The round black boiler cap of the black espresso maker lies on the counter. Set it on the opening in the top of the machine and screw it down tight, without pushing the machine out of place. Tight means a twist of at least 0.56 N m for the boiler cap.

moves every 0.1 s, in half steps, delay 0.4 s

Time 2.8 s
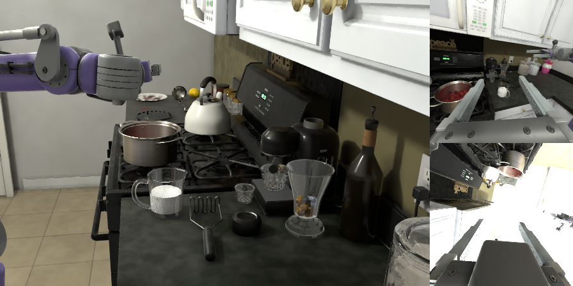C519 R460543490495512599401513494080e366544465 L381550554598510480483476404080e302549465

hold
R500492500 L500494500
R500478500e501480503 L502478501e502482501
R502462501e502460505 L502460501e503466502
R503456504e502450505 L503454504500500500500e504460500
R503464506500500500500e501454507 L502464505500500500500e505464498
R500476500e501460507 L498476499e505472498
R497492496 L498494495
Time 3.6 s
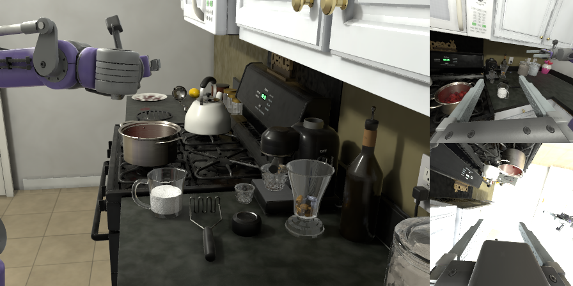C519 R460537489496511599401513494080e367540466 L380545553598509480483477404080e302546465

L499504497
R497502496
R496496495500500500500 L496494495500500500500
R500498500
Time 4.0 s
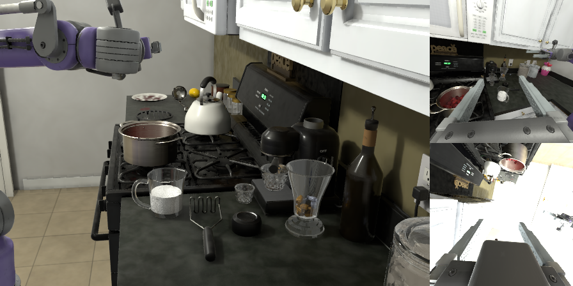C519 R460532490496511599401513494080e367532467 L381539554598509480483477404080e303540464

R504502505
R510510503495504497500
R513520501489508491500
R521532503484512487500
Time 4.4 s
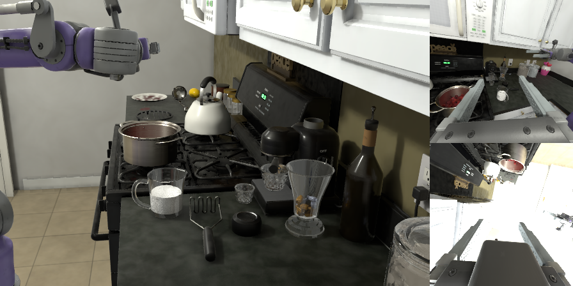C519 R460532489496511599401513494080e367532467 L380540554598509480483476404080e303540464

R531546506478516481500
R539560508470516476500
R544566506464516471500
R545570505461512467500
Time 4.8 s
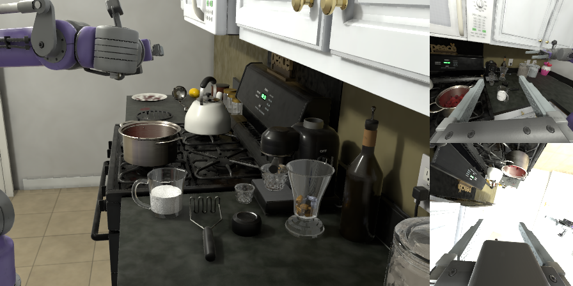C519 R463537490502519598402519498080e366533467 L380540554598509480483476404080e303540464

R544570504460508464500
R545570505460506464500
R545568505459502463500
R544566504459498463500
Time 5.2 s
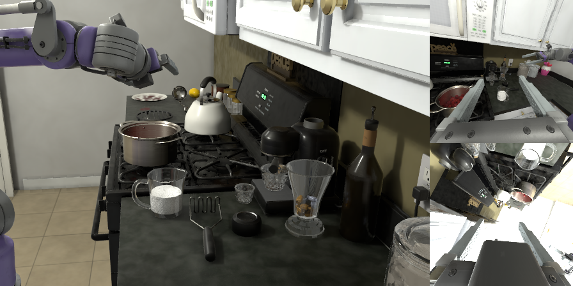C519 R472551491519541589408539501080e362533467 L381540554598509480483476404080e303540464

R542566503460494464500
R542564503460492464500
R542562503460490464500
R541562504461486467500
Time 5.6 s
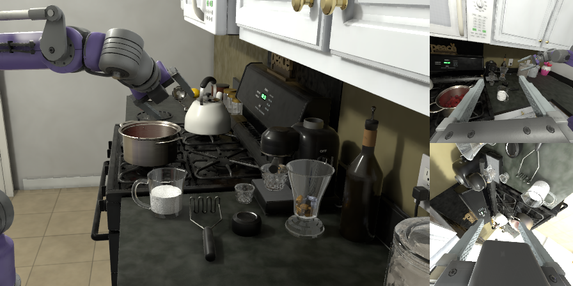C519 R483567492534559574423562486080e359533464 L381540554598509480483476404080e303540464

R541560504461484467500
R539560503462484465500
R539558503462484465500
R539558503463482468500
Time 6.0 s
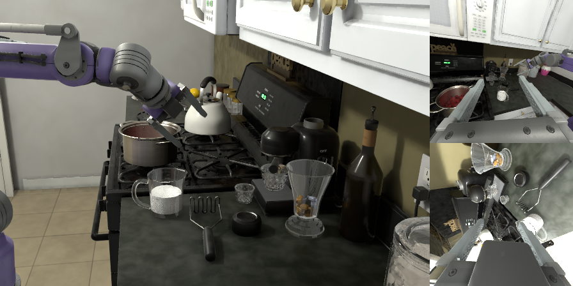C519 R491579493544567560441572463080e359533462 L380540554598509480483476404080e303540464

R539558503463480468500
R540558506463480468500
R540558506463478468500
R538556505463478468500
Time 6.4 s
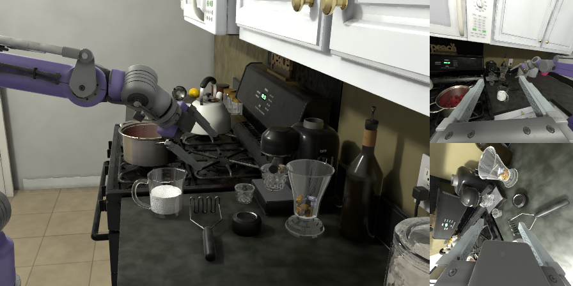C519 R501594494556570544470567432080e364532458 L380540554598509480483476404080e303540464

R538556505462478470500
R538556505464478471500
R538554505464478471500
R534550505467480473500
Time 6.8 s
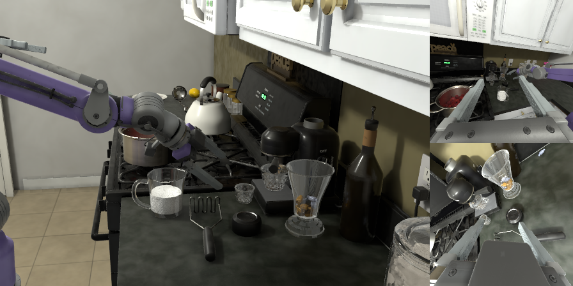C519 R509606495565566536495552415080e370531458 L380540554598509480483476404080e303540464

R529544505471482477500
R525536505476486482500
R520528504481488485500
R514522503486492488500
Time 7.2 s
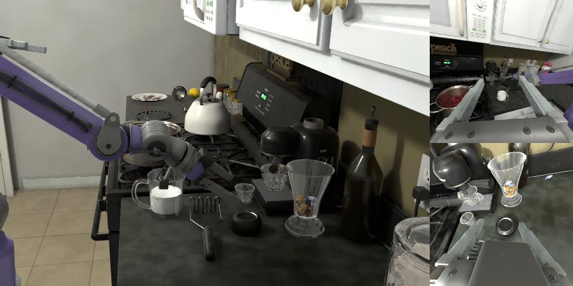C519 R518618497574559530520524405080e383531460 L381540554598510480483476404080e303540464

R511516501490494492500
hold
R500502500498500499500
hold
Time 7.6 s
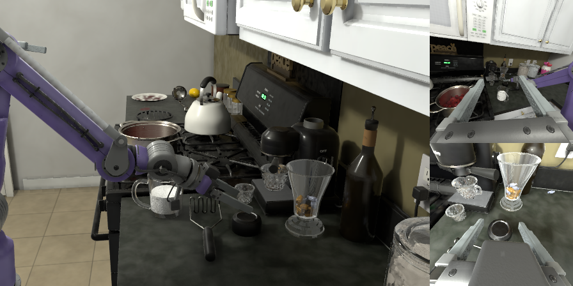C519 R523626498580553529532503405080e396533464 L381540554598510480483476404080e303540464

hold
R507508504
R512518507
R514528508
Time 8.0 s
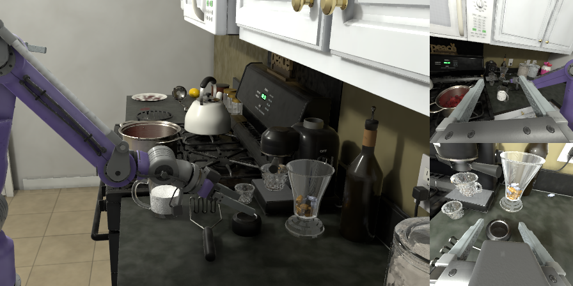C519 R523627498580552529534500406080e398533464 L380540554598509480483476404080e303540464

R514536508
R510538506
R506536506
R503532504
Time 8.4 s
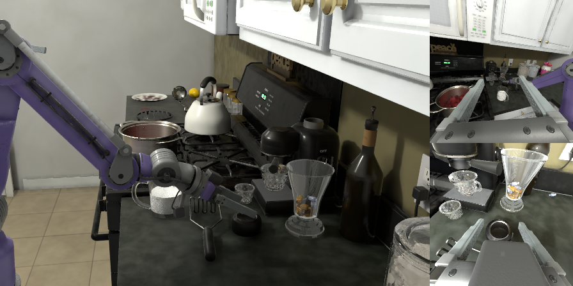C519 R526631499580552529534500406080e403535465 L381540554598509480483476404080e303540464

R500526500
R500518500
R500512500
R500506500
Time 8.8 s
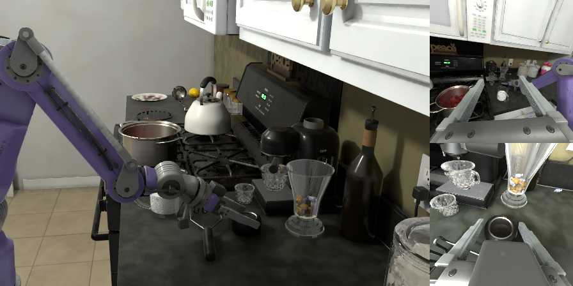C519 R527639500580552529534500406080e411538468 L381540554598509480483476404080e303540464

hold
R500500500499500502484
hold
hold
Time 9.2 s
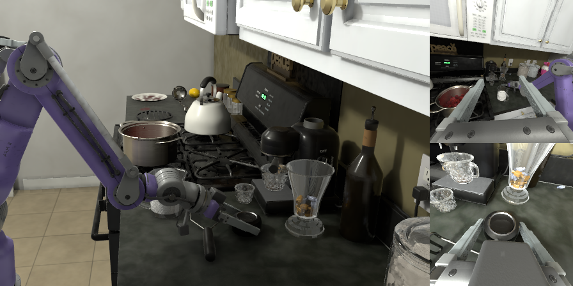C519 R527642500580552529534500406080e413539468 L381540554598509480483476404080e303540464

hold
hold
hold
R500486500
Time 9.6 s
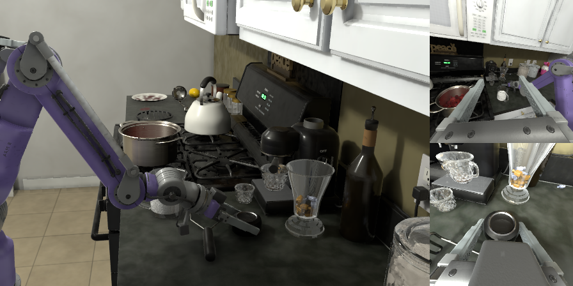C519 R527642500580553528534500406076e413539468 L381540554598509480483476404080e303540464

R500468500
R500450500
R500434500
R502418501501500498500
R503404502
R506396506501498498500
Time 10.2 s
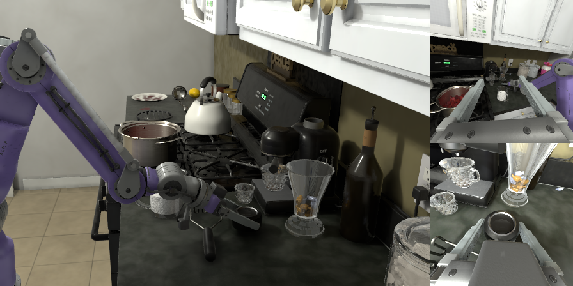C519 R527637500580554528534500406076e410538467 L381540554598509480483476404080e303540464

R510394510501496498500
R516396516501494498500
R526400523501492498500
R538408535501490498500
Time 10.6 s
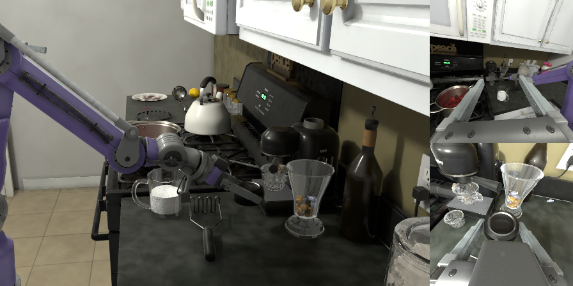C519 R528615501579554529534500406076e393532463 L381540554598509480483476404080e303540464

R548418545501486498500
R559432555501484498500
R565446564501482498500
R571462569501482498500
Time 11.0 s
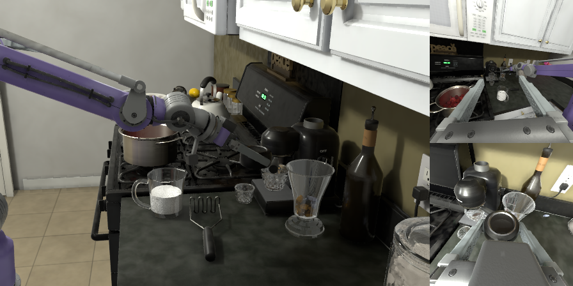C519 R534593506578553534540500408076e388531462 L380540554598509480483476404080e303540464

R575472571501482498500
R577482572501484498500
R573490570500486500500
R565496564500488500500
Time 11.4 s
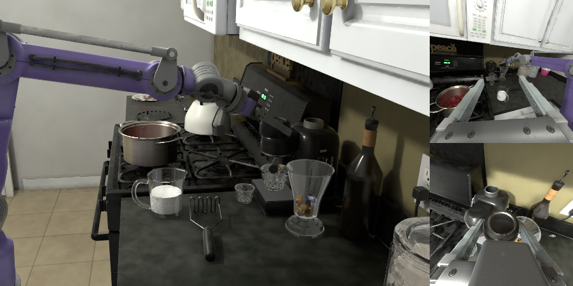C519 R548580519573553543551500414076e403535465 L380540554598509480483476404080e303540464

R559500555501492498500
R550502546501494498500
R539502537
R528502527
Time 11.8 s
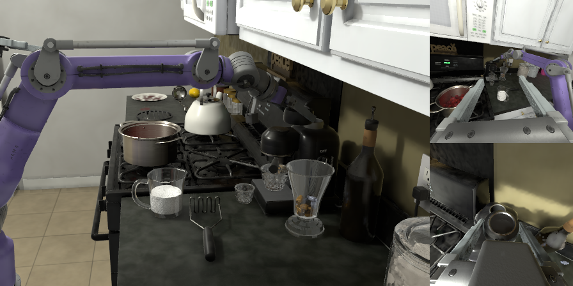C519 R563578533568554550560500420076e418542470 L381540554598510480483476404080e303540464

R520502518
R510500510
hold
hold
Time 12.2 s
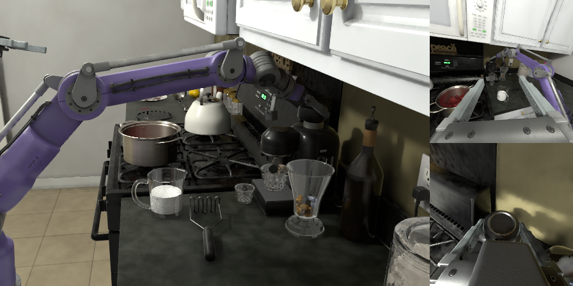C519 R574578543566553553563500422076e435556476 L381540554598510480483476404080e303540464

hold
R497502501
R496504503
R495506504
R496508503
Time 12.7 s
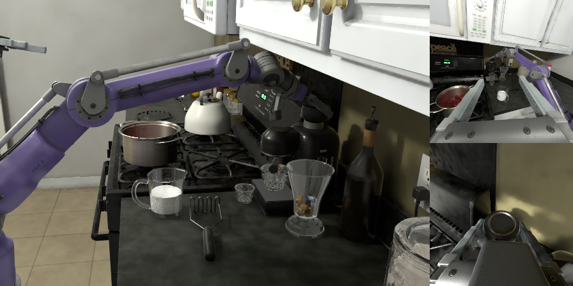C519 R575578545566553553563500422076e437558477 L381540554598509480483476404080e303540464

R500510500
R501510498
R501510498
R500510500
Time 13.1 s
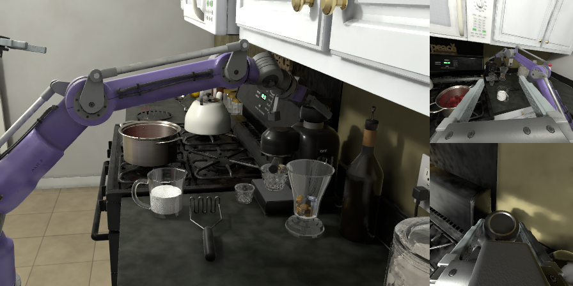C519 R574579545566553553563500422076e436557477 L381540554598509480483476404080e303540464

R500508500
R500508500
R500510500
R500510500
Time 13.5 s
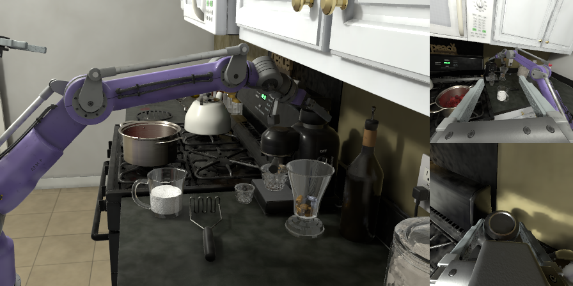C519 R574581545566553553563500422076e435557477 L381540554598509480483476404080e303540464

R498506499
R500500500
hold
hold
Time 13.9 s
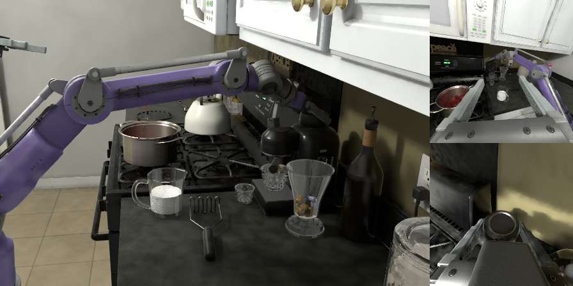C519 R574584545566553553563500422076e435557477 L381540554598509480483476404080e303540464

hold
hold
hold
R499500497500508500500
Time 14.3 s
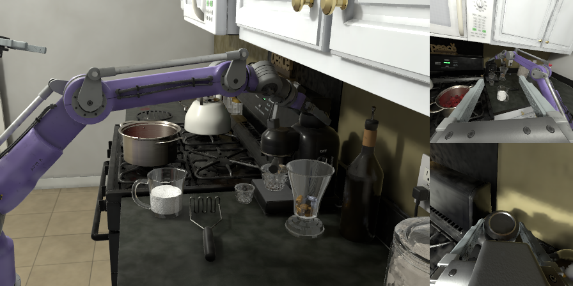C519 R574584545566553553563500422076e435556477 L381540554598509480483476404080e303540464

R499500497499518502500
R500502496499528502500
R500502496500534500500
R500502496500536500500
R500502496500536500500
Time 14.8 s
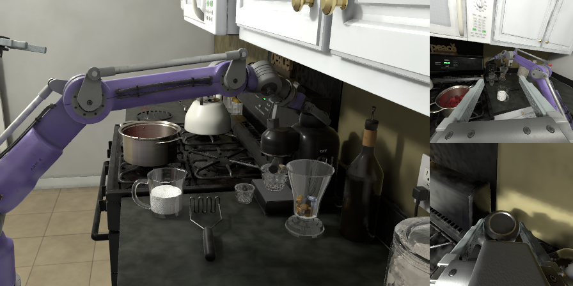C519 R574584545569553550559500419076e434555478 L381540554598509480483476404080e303540464

R500502496499536502500
R500502496501540503500
R500502496501544503500
R500502496500544500500
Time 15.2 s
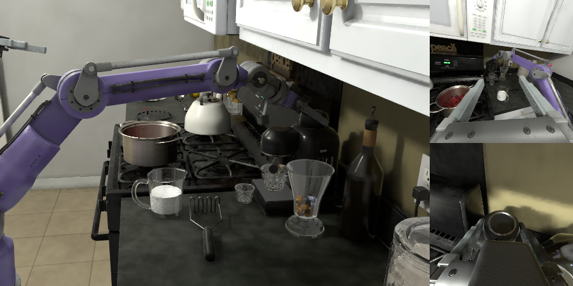C519 R575584545579553531536500407076e431555482 L380540554598509480483476404080e303540464

R498500495500536500500
R497502496500524500510
R499500497500512500500
hold
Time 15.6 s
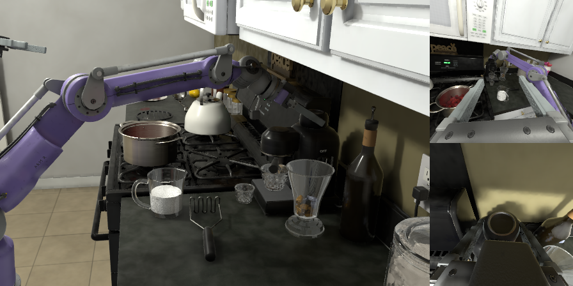C519 R575584544584553508509500400076e433559487 L381540554598509480483476404080e303540464

hold
hold
R500502500
hold
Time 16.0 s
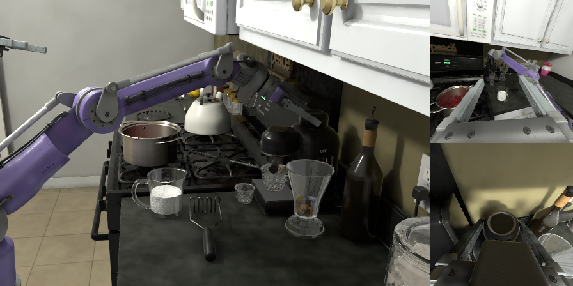C519 R575584543585552491490500401080e437567493 L381540554598509480483476404080e303540464

hold
R501500503500492500500
R503500504501480498500
R501500503501466498500
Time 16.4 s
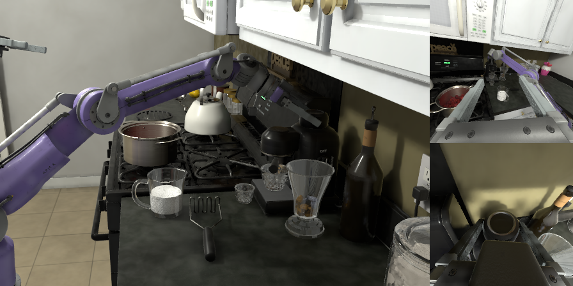C519 R575584543585553491490500401080e436567493 L381540554598509480483476404080e303540464

R498500503499456497500
R498500503500454496500
R500500504502458497500
R501498503502464497500
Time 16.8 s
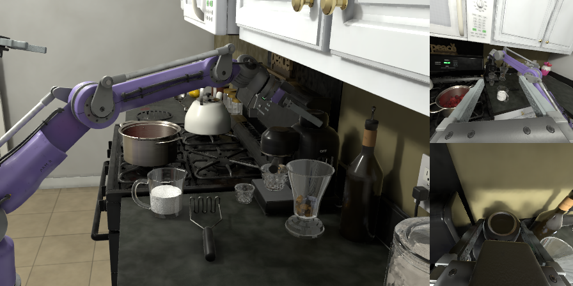C519 R575584544585552504505500400080e433560488 L381540554598509480483476404080e303540464

R499500502501466498500
R498500503501466498500
R498500503502466497500
R498500503502462497500
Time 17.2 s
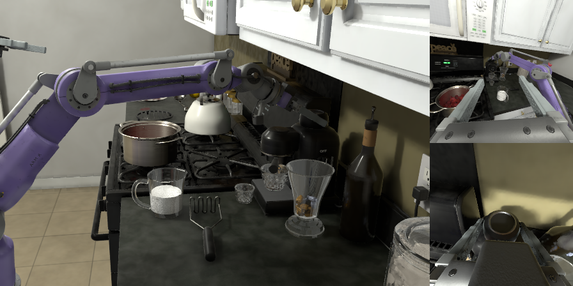C519 R575584545582550528532500405080e430554482 L380540554598509480483476404080e303540464

R497500505504458497500
R497500505504452497500
R497498505504450497500
R498496503504460497500
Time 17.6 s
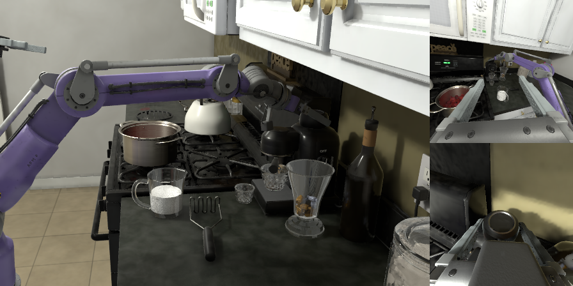C519 R574584545572547552559500419080e432554477 L380540554598509480483476404080e303540464

R497498501504474497484
R497500501501496498500
R501500498500516500500
R504502497500532500500
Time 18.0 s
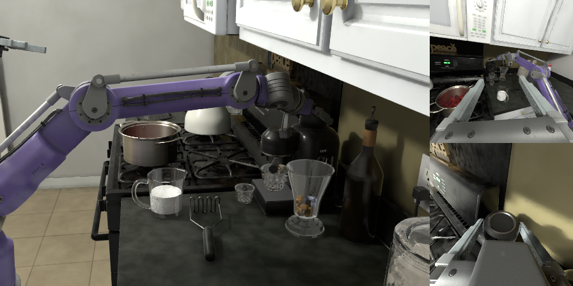C519 R574584546551544573582500443080e442562474 L381540554598510480483476404080e303540464

R505502496499546502500
R503502495499548502500
R503502495500544500500
R502502497500538500500
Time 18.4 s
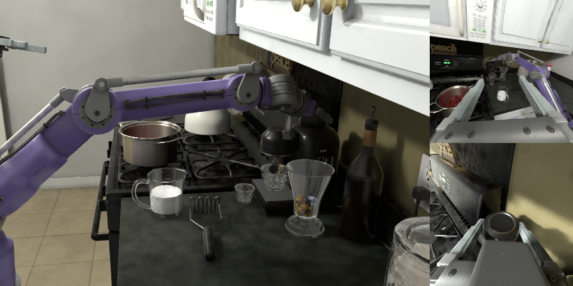C519 R574583546558544569577500436077e438558474 L380540554598509480483476404080e303540464

R502502497500532500500
R502502497500526500500
R499502497500526500500
R499502497500528500500
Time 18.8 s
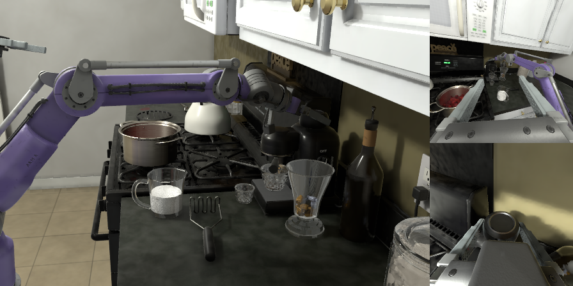C519 R575584545578544545550500414077e430552478 L380540554598509480483476404080e303540464

R499504497499530502500
R499504497499536502500
R500504496499544502500
R500504496499548502500
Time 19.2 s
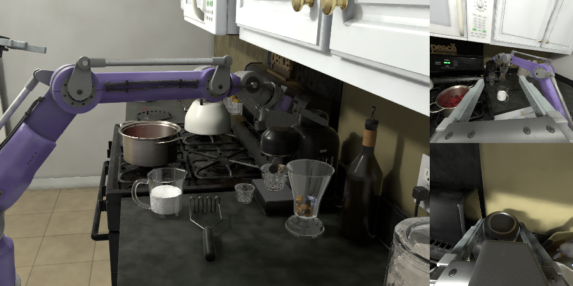C519 R575584545586544528531500405077e428552481 L381540554598509480483476404080e303540464

R500502496499548502500
R499502497500538500500
R499502497500524500510
R500502500500504500500
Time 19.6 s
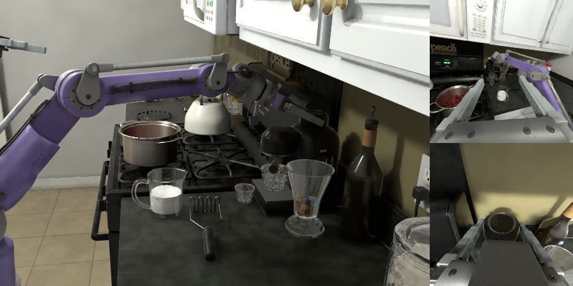C519 R575584544590544499499500400077e431558489 L380540554598509480483476404080e303540464

R501502503500484500500
R499500502500466500500
R498500503500454500500
R499500506499452502500
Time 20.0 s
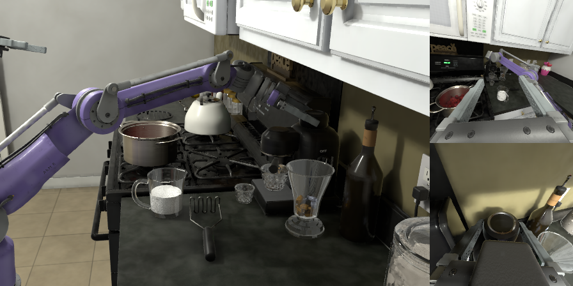C519 R575584543588544483481500402080e435567495 L381540554598510480483476404080e303540464

R500500504499454502500
R500498504502460501500
R499498502503466499500
R499500502500470500500
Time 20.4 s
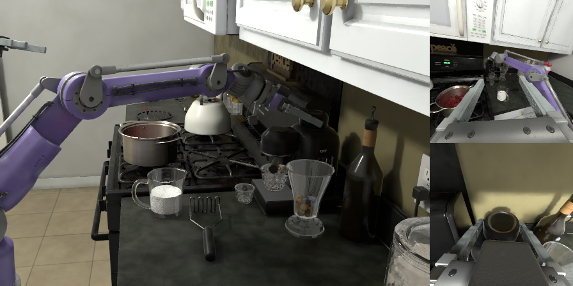C519 R575584544589544510512500401080e429555486 L380540554598509480483476404080e303540464

R498500503500472500500
R498500503500470500500
R498502503500468500500
R498500503500464500500
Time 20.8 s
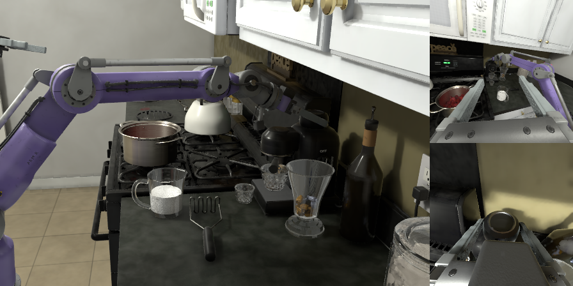C519 R575584545583544534537500407080e428552480 L380540554598509480483476404080e303540464

R498500503500458500500
R499500506500452500500
R497500505500450500500
R496498503500460500500
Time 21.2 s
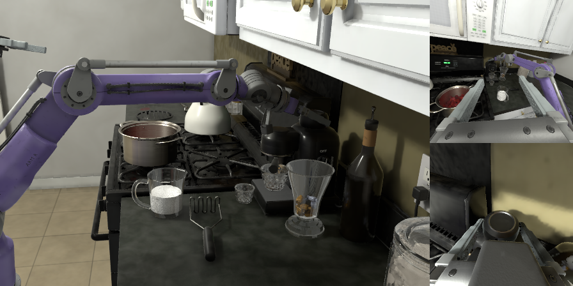C519 R574584545573544553558500419080e431553477 L380540554598509480483476404080e303540464

R497498501501474498500
R497500501501486498500
hold
hold
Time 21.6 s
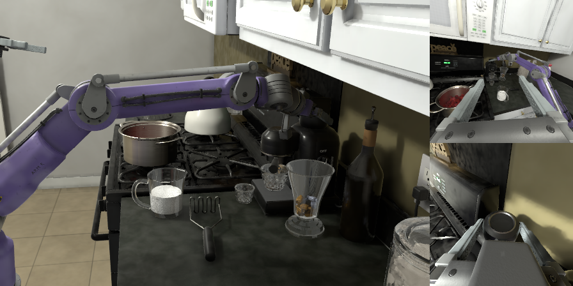C519 R574584546553544572580500440080e439559474 L381540554598509480483476404080e303540464

hold
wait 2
R501502503
hold
hold
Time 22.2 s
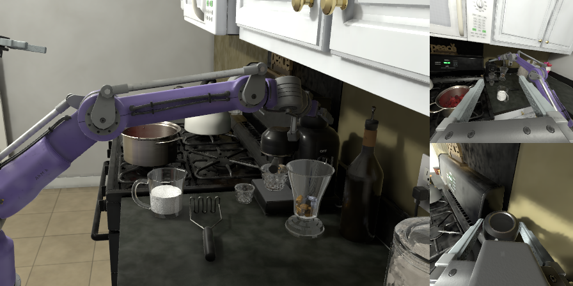C519 R574584546547544577585500448080e444564473 L381540554598509480483476404080e303540464

hold
R498498499499510502484
R501498498499520502500
R501500498500534500500
R502500497500546500500
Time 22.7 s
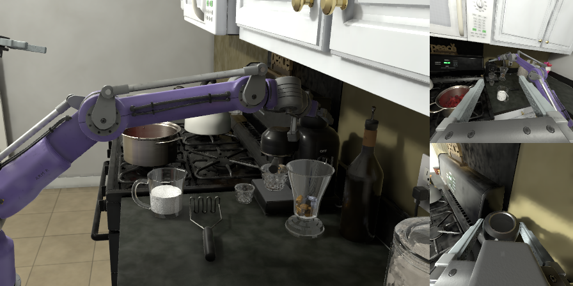C519 R574584546547544577585500448080e444564473 L381540554598509480483476404080e303540464

R502502497500548500500
R502502497500544500500
R502500497500536500500
R499500497500530500500
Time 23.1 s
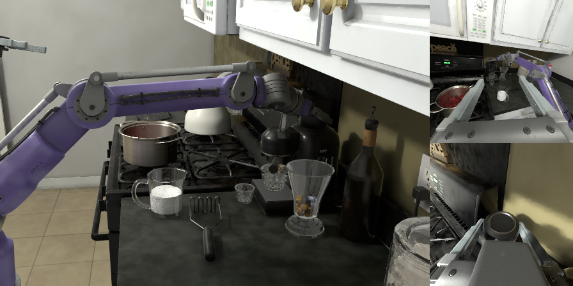C519 R574584546564544563570500428076e435555475 L380540554598509480483476404080e303540464

R499500497500528500500
R499500497500526500500
R499502497500526500500
R499502497500530500500
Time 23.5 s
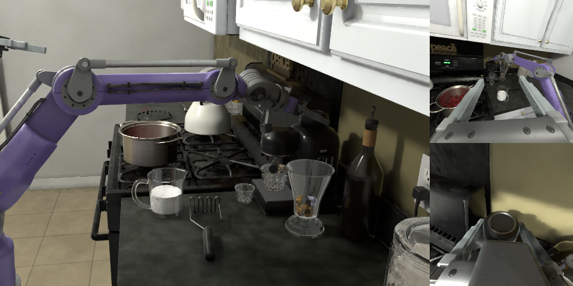C519 R575584545579544543548500412076e430552478 L380540554598510480483476404080e303540464

R499502497499536502500
R499502497499542502500
R499502497499548502500
R499500497500548500500
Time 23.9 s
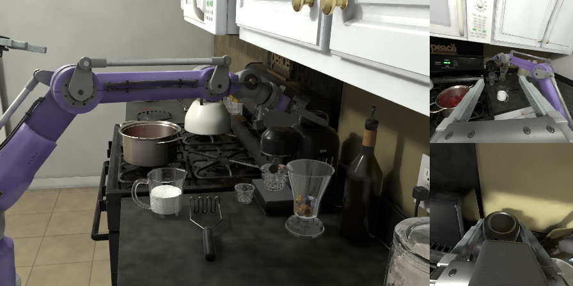C519 R575584544586544525528500404076e428552481 L381540554598509480483476404080e303540464

R499500497500538500500
R498500499500524500510
R499500502500504500500
R499500502500484500500
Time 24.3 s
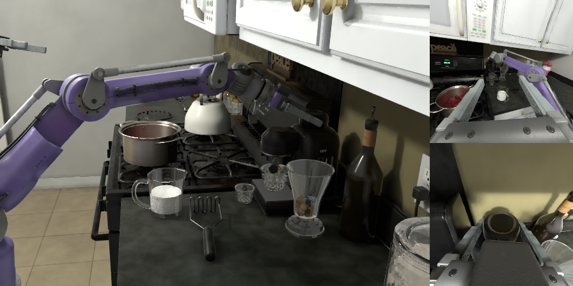C519 R575584543589544491490500401076e433562492 L381540554598510480483476404080e303540464

R499502502500466500500
R501502503500454500500
R500502504499452502500
R500500504499454502500
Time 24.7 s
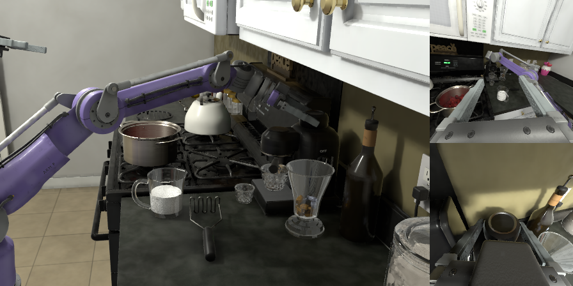C519 R575584544589544487485500401080e434564493 L381540554598509480483476404080e303540464

R500498504502460501500
R499498502502466501500
R499500502500470500500
R499500502500472500500
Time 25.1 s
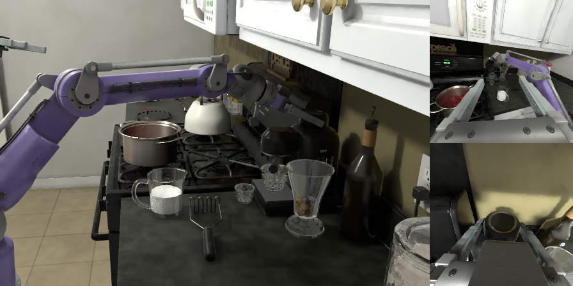C519 R575584545588544518520500402080e428553484 L381540554598509480483476404080e303540464

R499502502500472500500
R498502503500468500500
R498500503500464500500
R497500505500458500500
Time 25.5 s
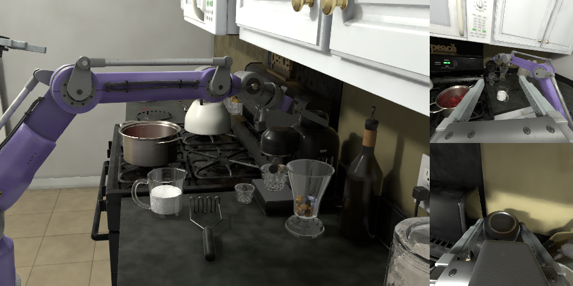C519 R575584545581544538542501409080e429551479 L381540554598509480483476404080e303540464

R499500506500452500500
R497498505500450500500
R496498503501460498500
R497500501501476498484
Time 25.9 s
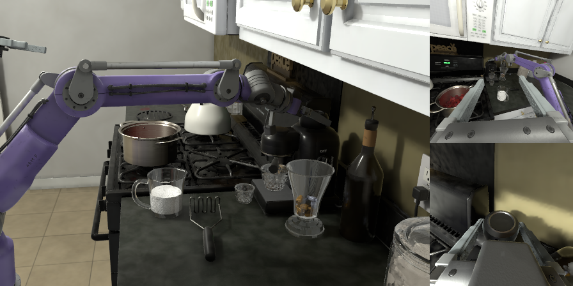C519 R574584545571544555562500421080e431553477 L380540554598509480483476404080e303540464

R497500501500496500500
R500500500500514500500
R503500499499532502500
R504502497499546502500
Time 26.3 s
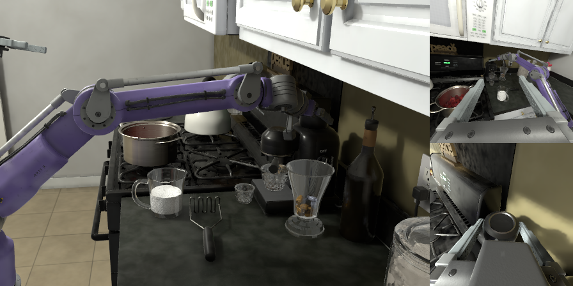C519 R574584546549544575584500445080e442563473 L381540554598510480483476404080e303540464

R504502497500548500500
R502502497500544500500
R502502497502536501500
R501502498500530500500
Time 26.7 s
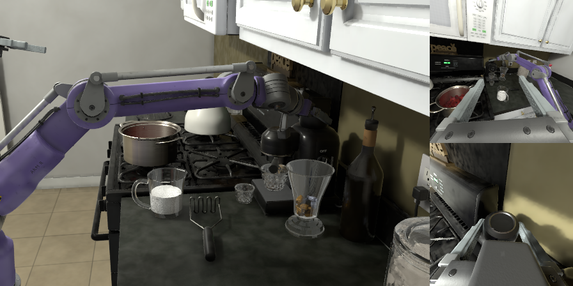C519 R574584546561544566573500432075e438558474 L380540554598509480483476404080e303540464

R501500498500528500500
R501502498502526501500
R501502498500528500500
R501502498500530500500
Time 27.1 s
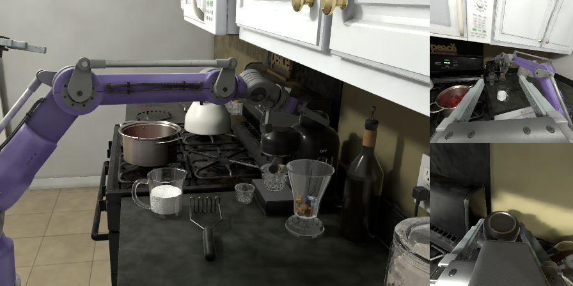C519 R575584545578544543548500412075e430552478 L380540554598509480483476404080e303540464

R501502498502536501500
R499502497500544500500
R499502497500548500500
R499502497500548500500
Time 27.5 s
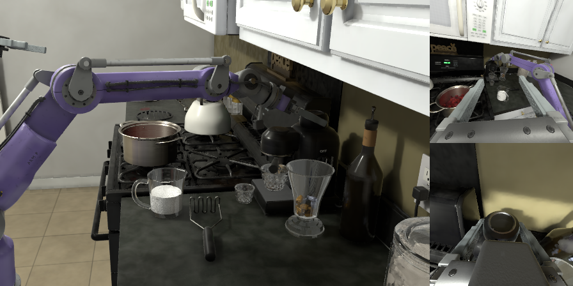C519 R575584544587544522525500403075e428553482 L380540554598509480483476404080e303540464

R499500497500538500500
R498500499500524500510
R500500500500504500500
R501500503500484500500
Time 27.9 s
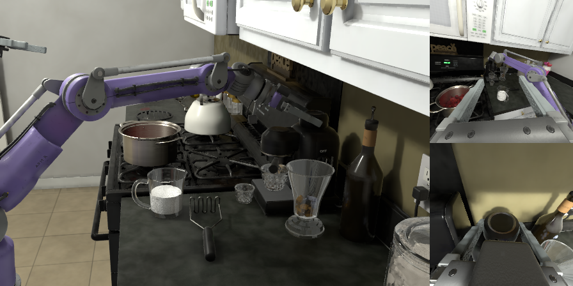C519 R575584543590544495494500400075e431558489 L381540554598510480483476404080e303540464

R501500503500466500500
R498500503502454501500
R498500503502450501500
R500500504500452500500
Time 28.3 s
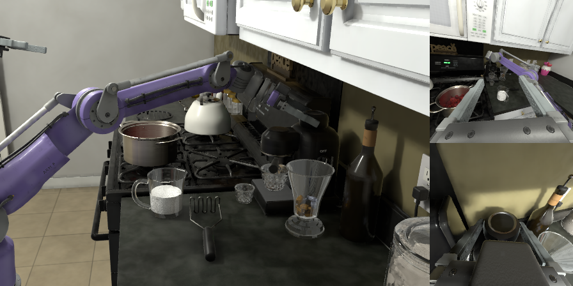C519 R575584544589544487485500401080e434565493 L381540554598509480483476404080e303540464

R500500504500460500500
R498498503500468500500
R499500502500470500500
R499500502500472500500
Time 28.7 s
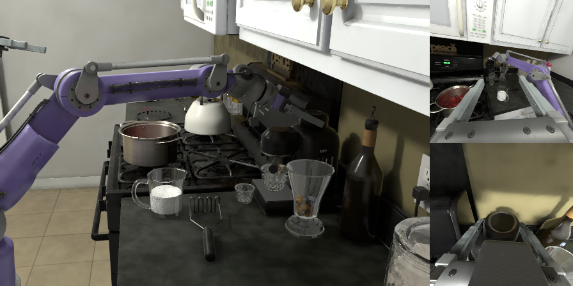C519 R575584544588544519521500402080e428553484 L380540554598509480483476404080e303540464

R499500502500472500500
R498502503500468500500
R498500503500464500500
R497500505500458500500
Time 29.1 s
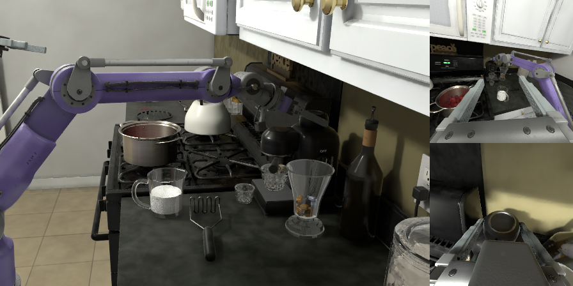C519 R575584545581544538542500409080e428551479 L380540554598509480483476404080e303540464

R499500506500452500500
R497498505500450500500
R496498503502460501500
R497500501502474501500
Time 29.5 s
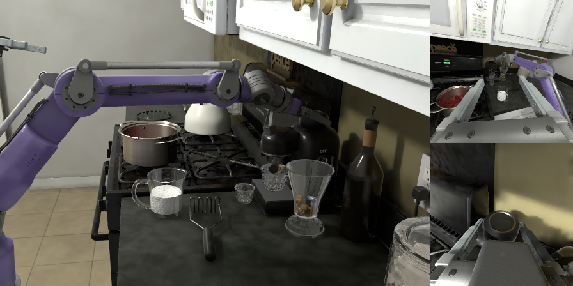C519 R574584545568544558565500424080e433554476 L380540554598509480483476404080e303540464

R496500503501486498500
hold
hold
hold
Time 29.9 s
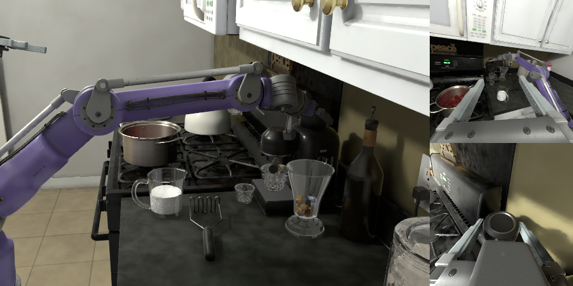C519 R574584546548544576584501446080e443563473 L381540554598510480483476404080e303540464

R503502499499508502484
R505504498499520502500
R505504498500534500500
R504502497500546500500
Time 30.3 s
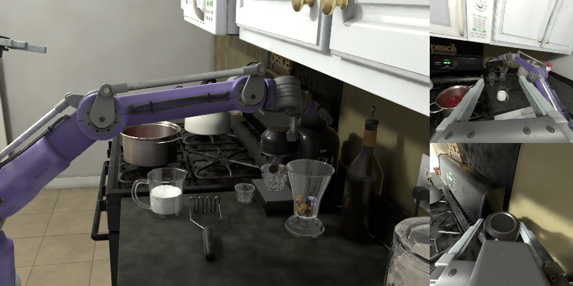C519 R573584546547543577585500448080e443564473 L381540554598509480483476404080e303540464

R505502496500548500500
R503502495500544500500
R503502495500538500500
R502502497500532500500
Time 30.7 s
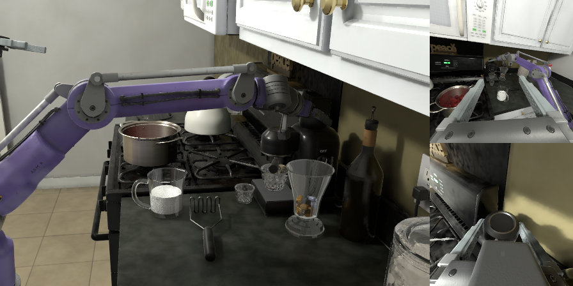C519 R574584546564544563570501428075e435556475 L380540554598509480483476404080e303540464

R502502497499526502500
R501502498499526502500
R501502498499528502500
R501502498499530502500
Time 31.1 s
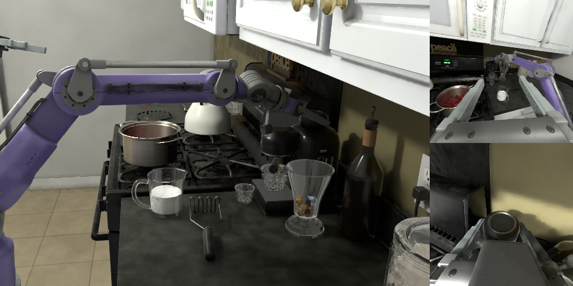C519 R575584545580544541545501411075e429552479 L380540554598509480483476404080e303540464

R499502497499536502500
R499502497499542502500
R500502496499548502500
R500502496499548502500
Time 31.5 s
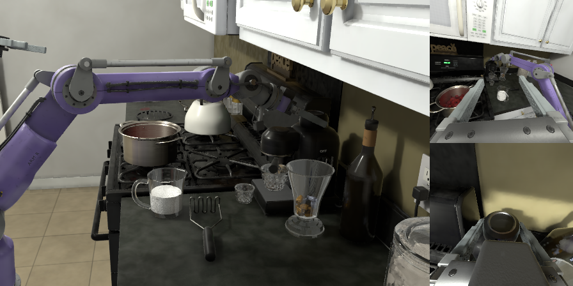C519 R575584544587544523525501403075e428553483 L381540554598509480483476404080e303540464

R499500497500538500500
R500500500500524500510
R500500500500504500500
R501500503500484500500
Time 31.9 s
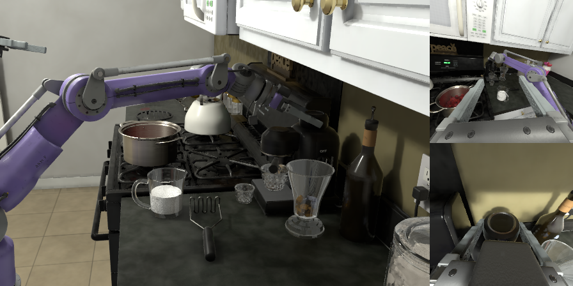C519 R575584543590544495494501400075e431558489 L381540554598509480483476404080e303540464

R501502503499466502500
R501502503499454502500
R498500503500450500500
R498500503500454500500
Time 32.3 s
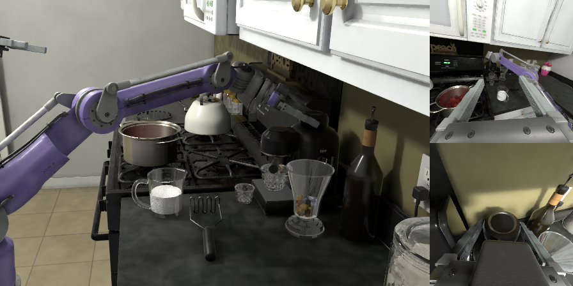C519 R575584544589544487485501401080e434565493 L381540554598509480483476404080e303540464

R498500503500460500500
R501498503500466500500
R501498503500470500500
R498500503500472500500
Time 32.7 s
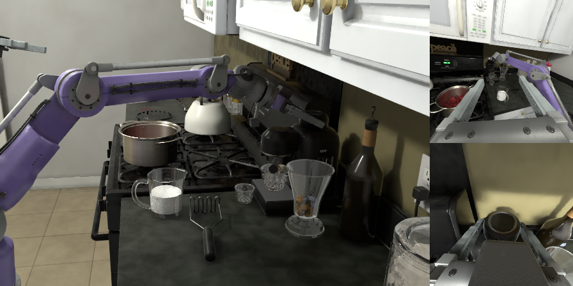C519 R575585544588544518520500402080e429553484 L380540554598509480483476404080e303540464

R499502502500472500500
R498502503499470502500
R498500503499464502500
R497500505502456501500
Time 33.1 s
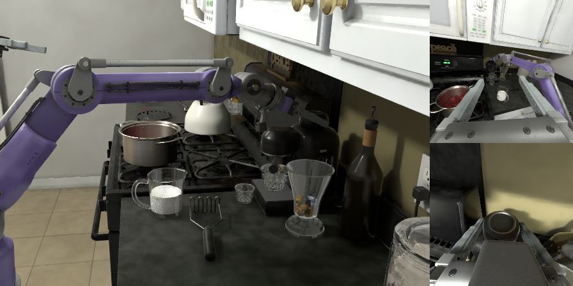C519 R575585545581544538542500409080e429552479 L381540554598509480483476404080e303540464

R497500505502452501500
R498498503501450498500
R496498503501460498500
R497500501500474500484
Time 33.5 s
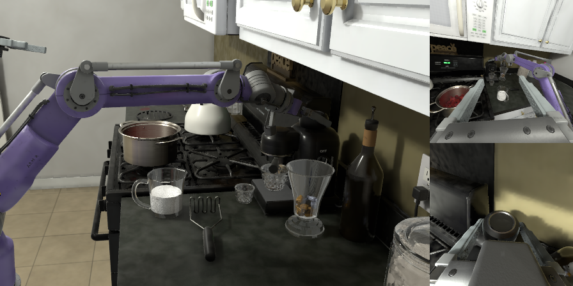C519 R574585545568545558565500424080e434554476 L380540554598509480483476404080e303540464

R497500501500492500500
R500500500500506500500
R501500498500516500500
R501500498501522498500
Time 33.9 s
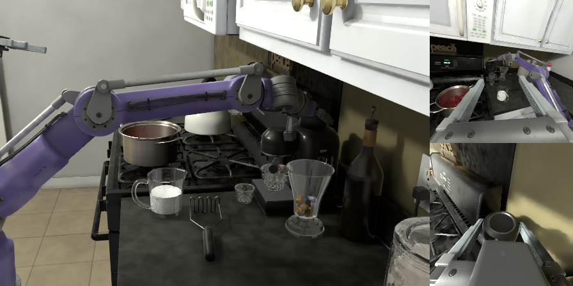C519 R574584546548544576584500446080e443564473 L381540554598509480483476404080e303540464

R501500498500518500500
R501500498500512500500
hold
R501500498500502500500
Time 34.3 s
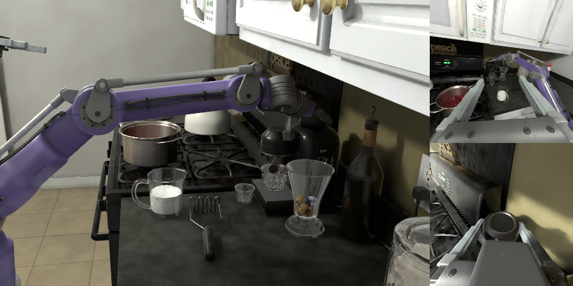C519 R574584546556544571578500438077e439559474 L381540554598509480483476404080e303540464

hold
hold
R501500498500510500500
R503500499500520500500
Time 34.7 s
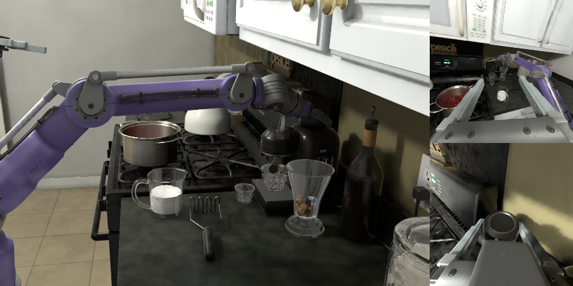C519 R574585546559544568575500434077e437557474 L380540554598509480483476404080e303540464

R504502497500532500500
R502502497499538502500
R502502497499534502500
R502502497500530500500
R502502497500528500500
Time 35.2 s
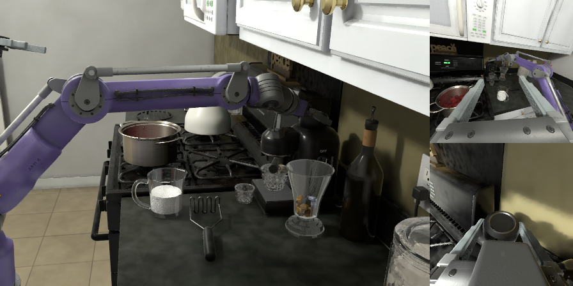C519 R574585546566544561567500426077e435556475 L380540554598509480483476404080e303540464

R501502498500526500500
R501502498500524500500
R501502498500526500500
R501502498500528500500
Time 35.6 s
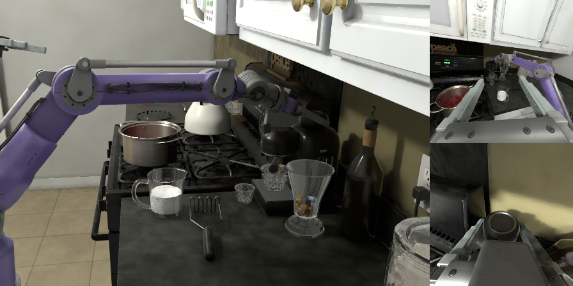C519 R575585545581544539543500410077e429552479 L380540554598509480483476404080e303540464

R501502498500528500500
R501502498500522500500
R500502500500516500500
R500500500500498500500
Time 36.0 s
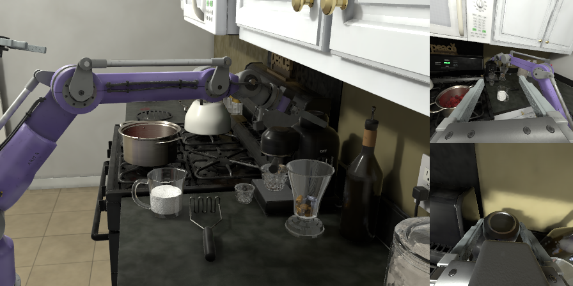C519 R575585544586544525528500404077e428552482 L381540554598509480483476404080e303540464

hold
hold
hold
hold
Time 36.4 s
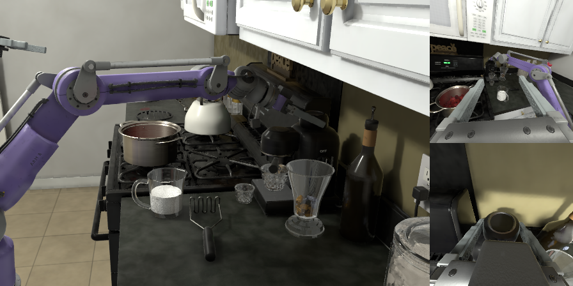C519 R575585544589544515517500401077e429554484 L381540554598509480483476404080e303540464

R500500500500496500510
hold
R497500501
R485498498
R471496495
R456494492
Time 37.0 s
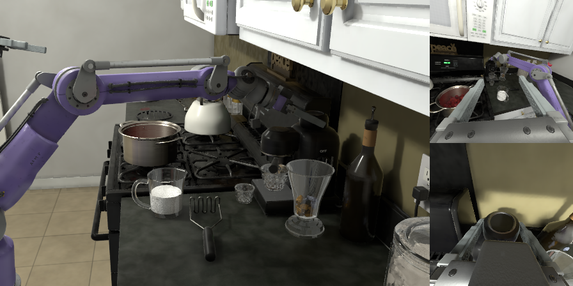C519 R575585544588544516518500402077e429554484 L381540554598509480483476404080e303540464

R444494485500498500500
R429494479500494500500
R420494476499490502500
R412494474499486502500
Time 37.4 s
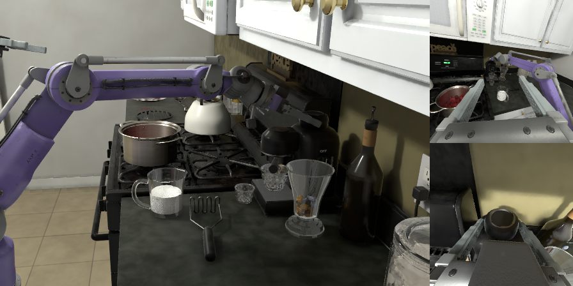C519 R569584543588544518519500402080e423549482 L381540554598509480483476404080e303540464

R413494472500486500500
R420496471500490500500
R432498474500494500500
R451500482499496502500
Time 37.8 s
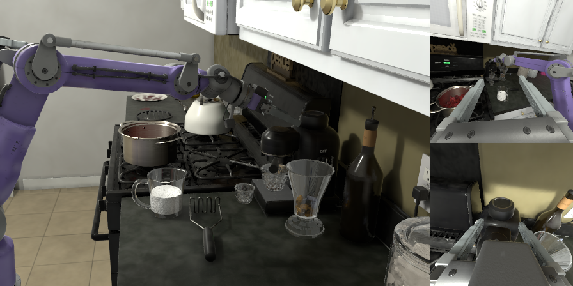C519 R552582538587544524527500404080e407538474 L381540554597509480483476404080e303540464

R468500487
R487500495
R498500499500500500500
hold
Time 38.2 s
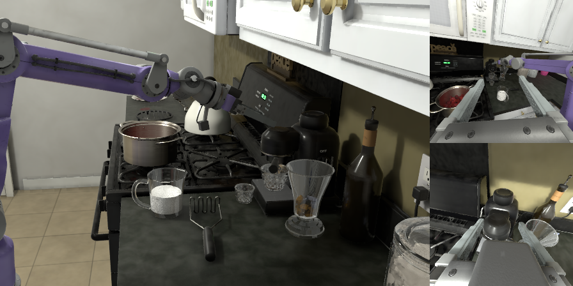C519 R537582533585543529532500405080e396533467 L380540554598509480483476404080e303540464

hold
hold
hold
hold
R498500499
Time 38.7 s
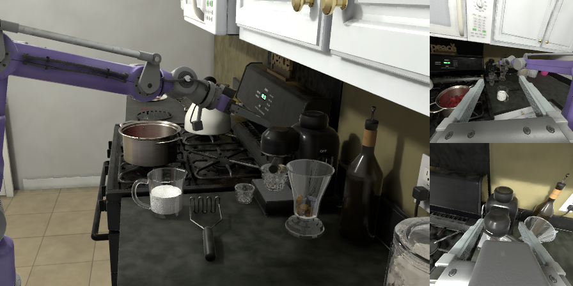C519 R535581532585544529532500405080e392532465 L381540554598509480483476404080e303540464

hold
hold
hold
hold
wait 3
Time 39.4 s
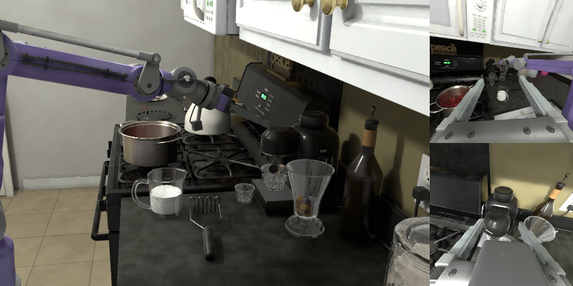C519 R534581532585544529532500405080e392532465 L380540554598509480483476404080e303540464

hold
hold
hold
hold
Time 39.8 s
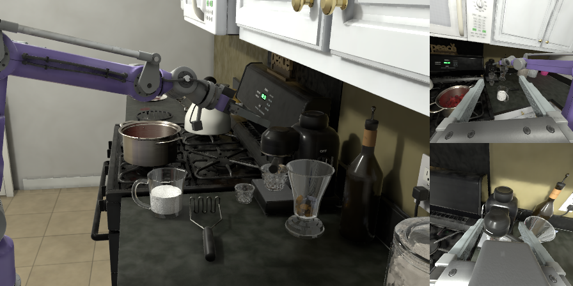C519 R534581532585544529532500405080e392532465 L381540554598509480483476404080e303540464

hold
hold
hold
hold
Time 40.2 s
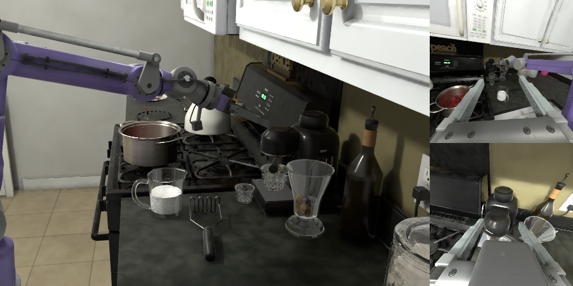C519 R534581532585544529532500405080e392532465 L381540554598509480483476404080e303540464

done
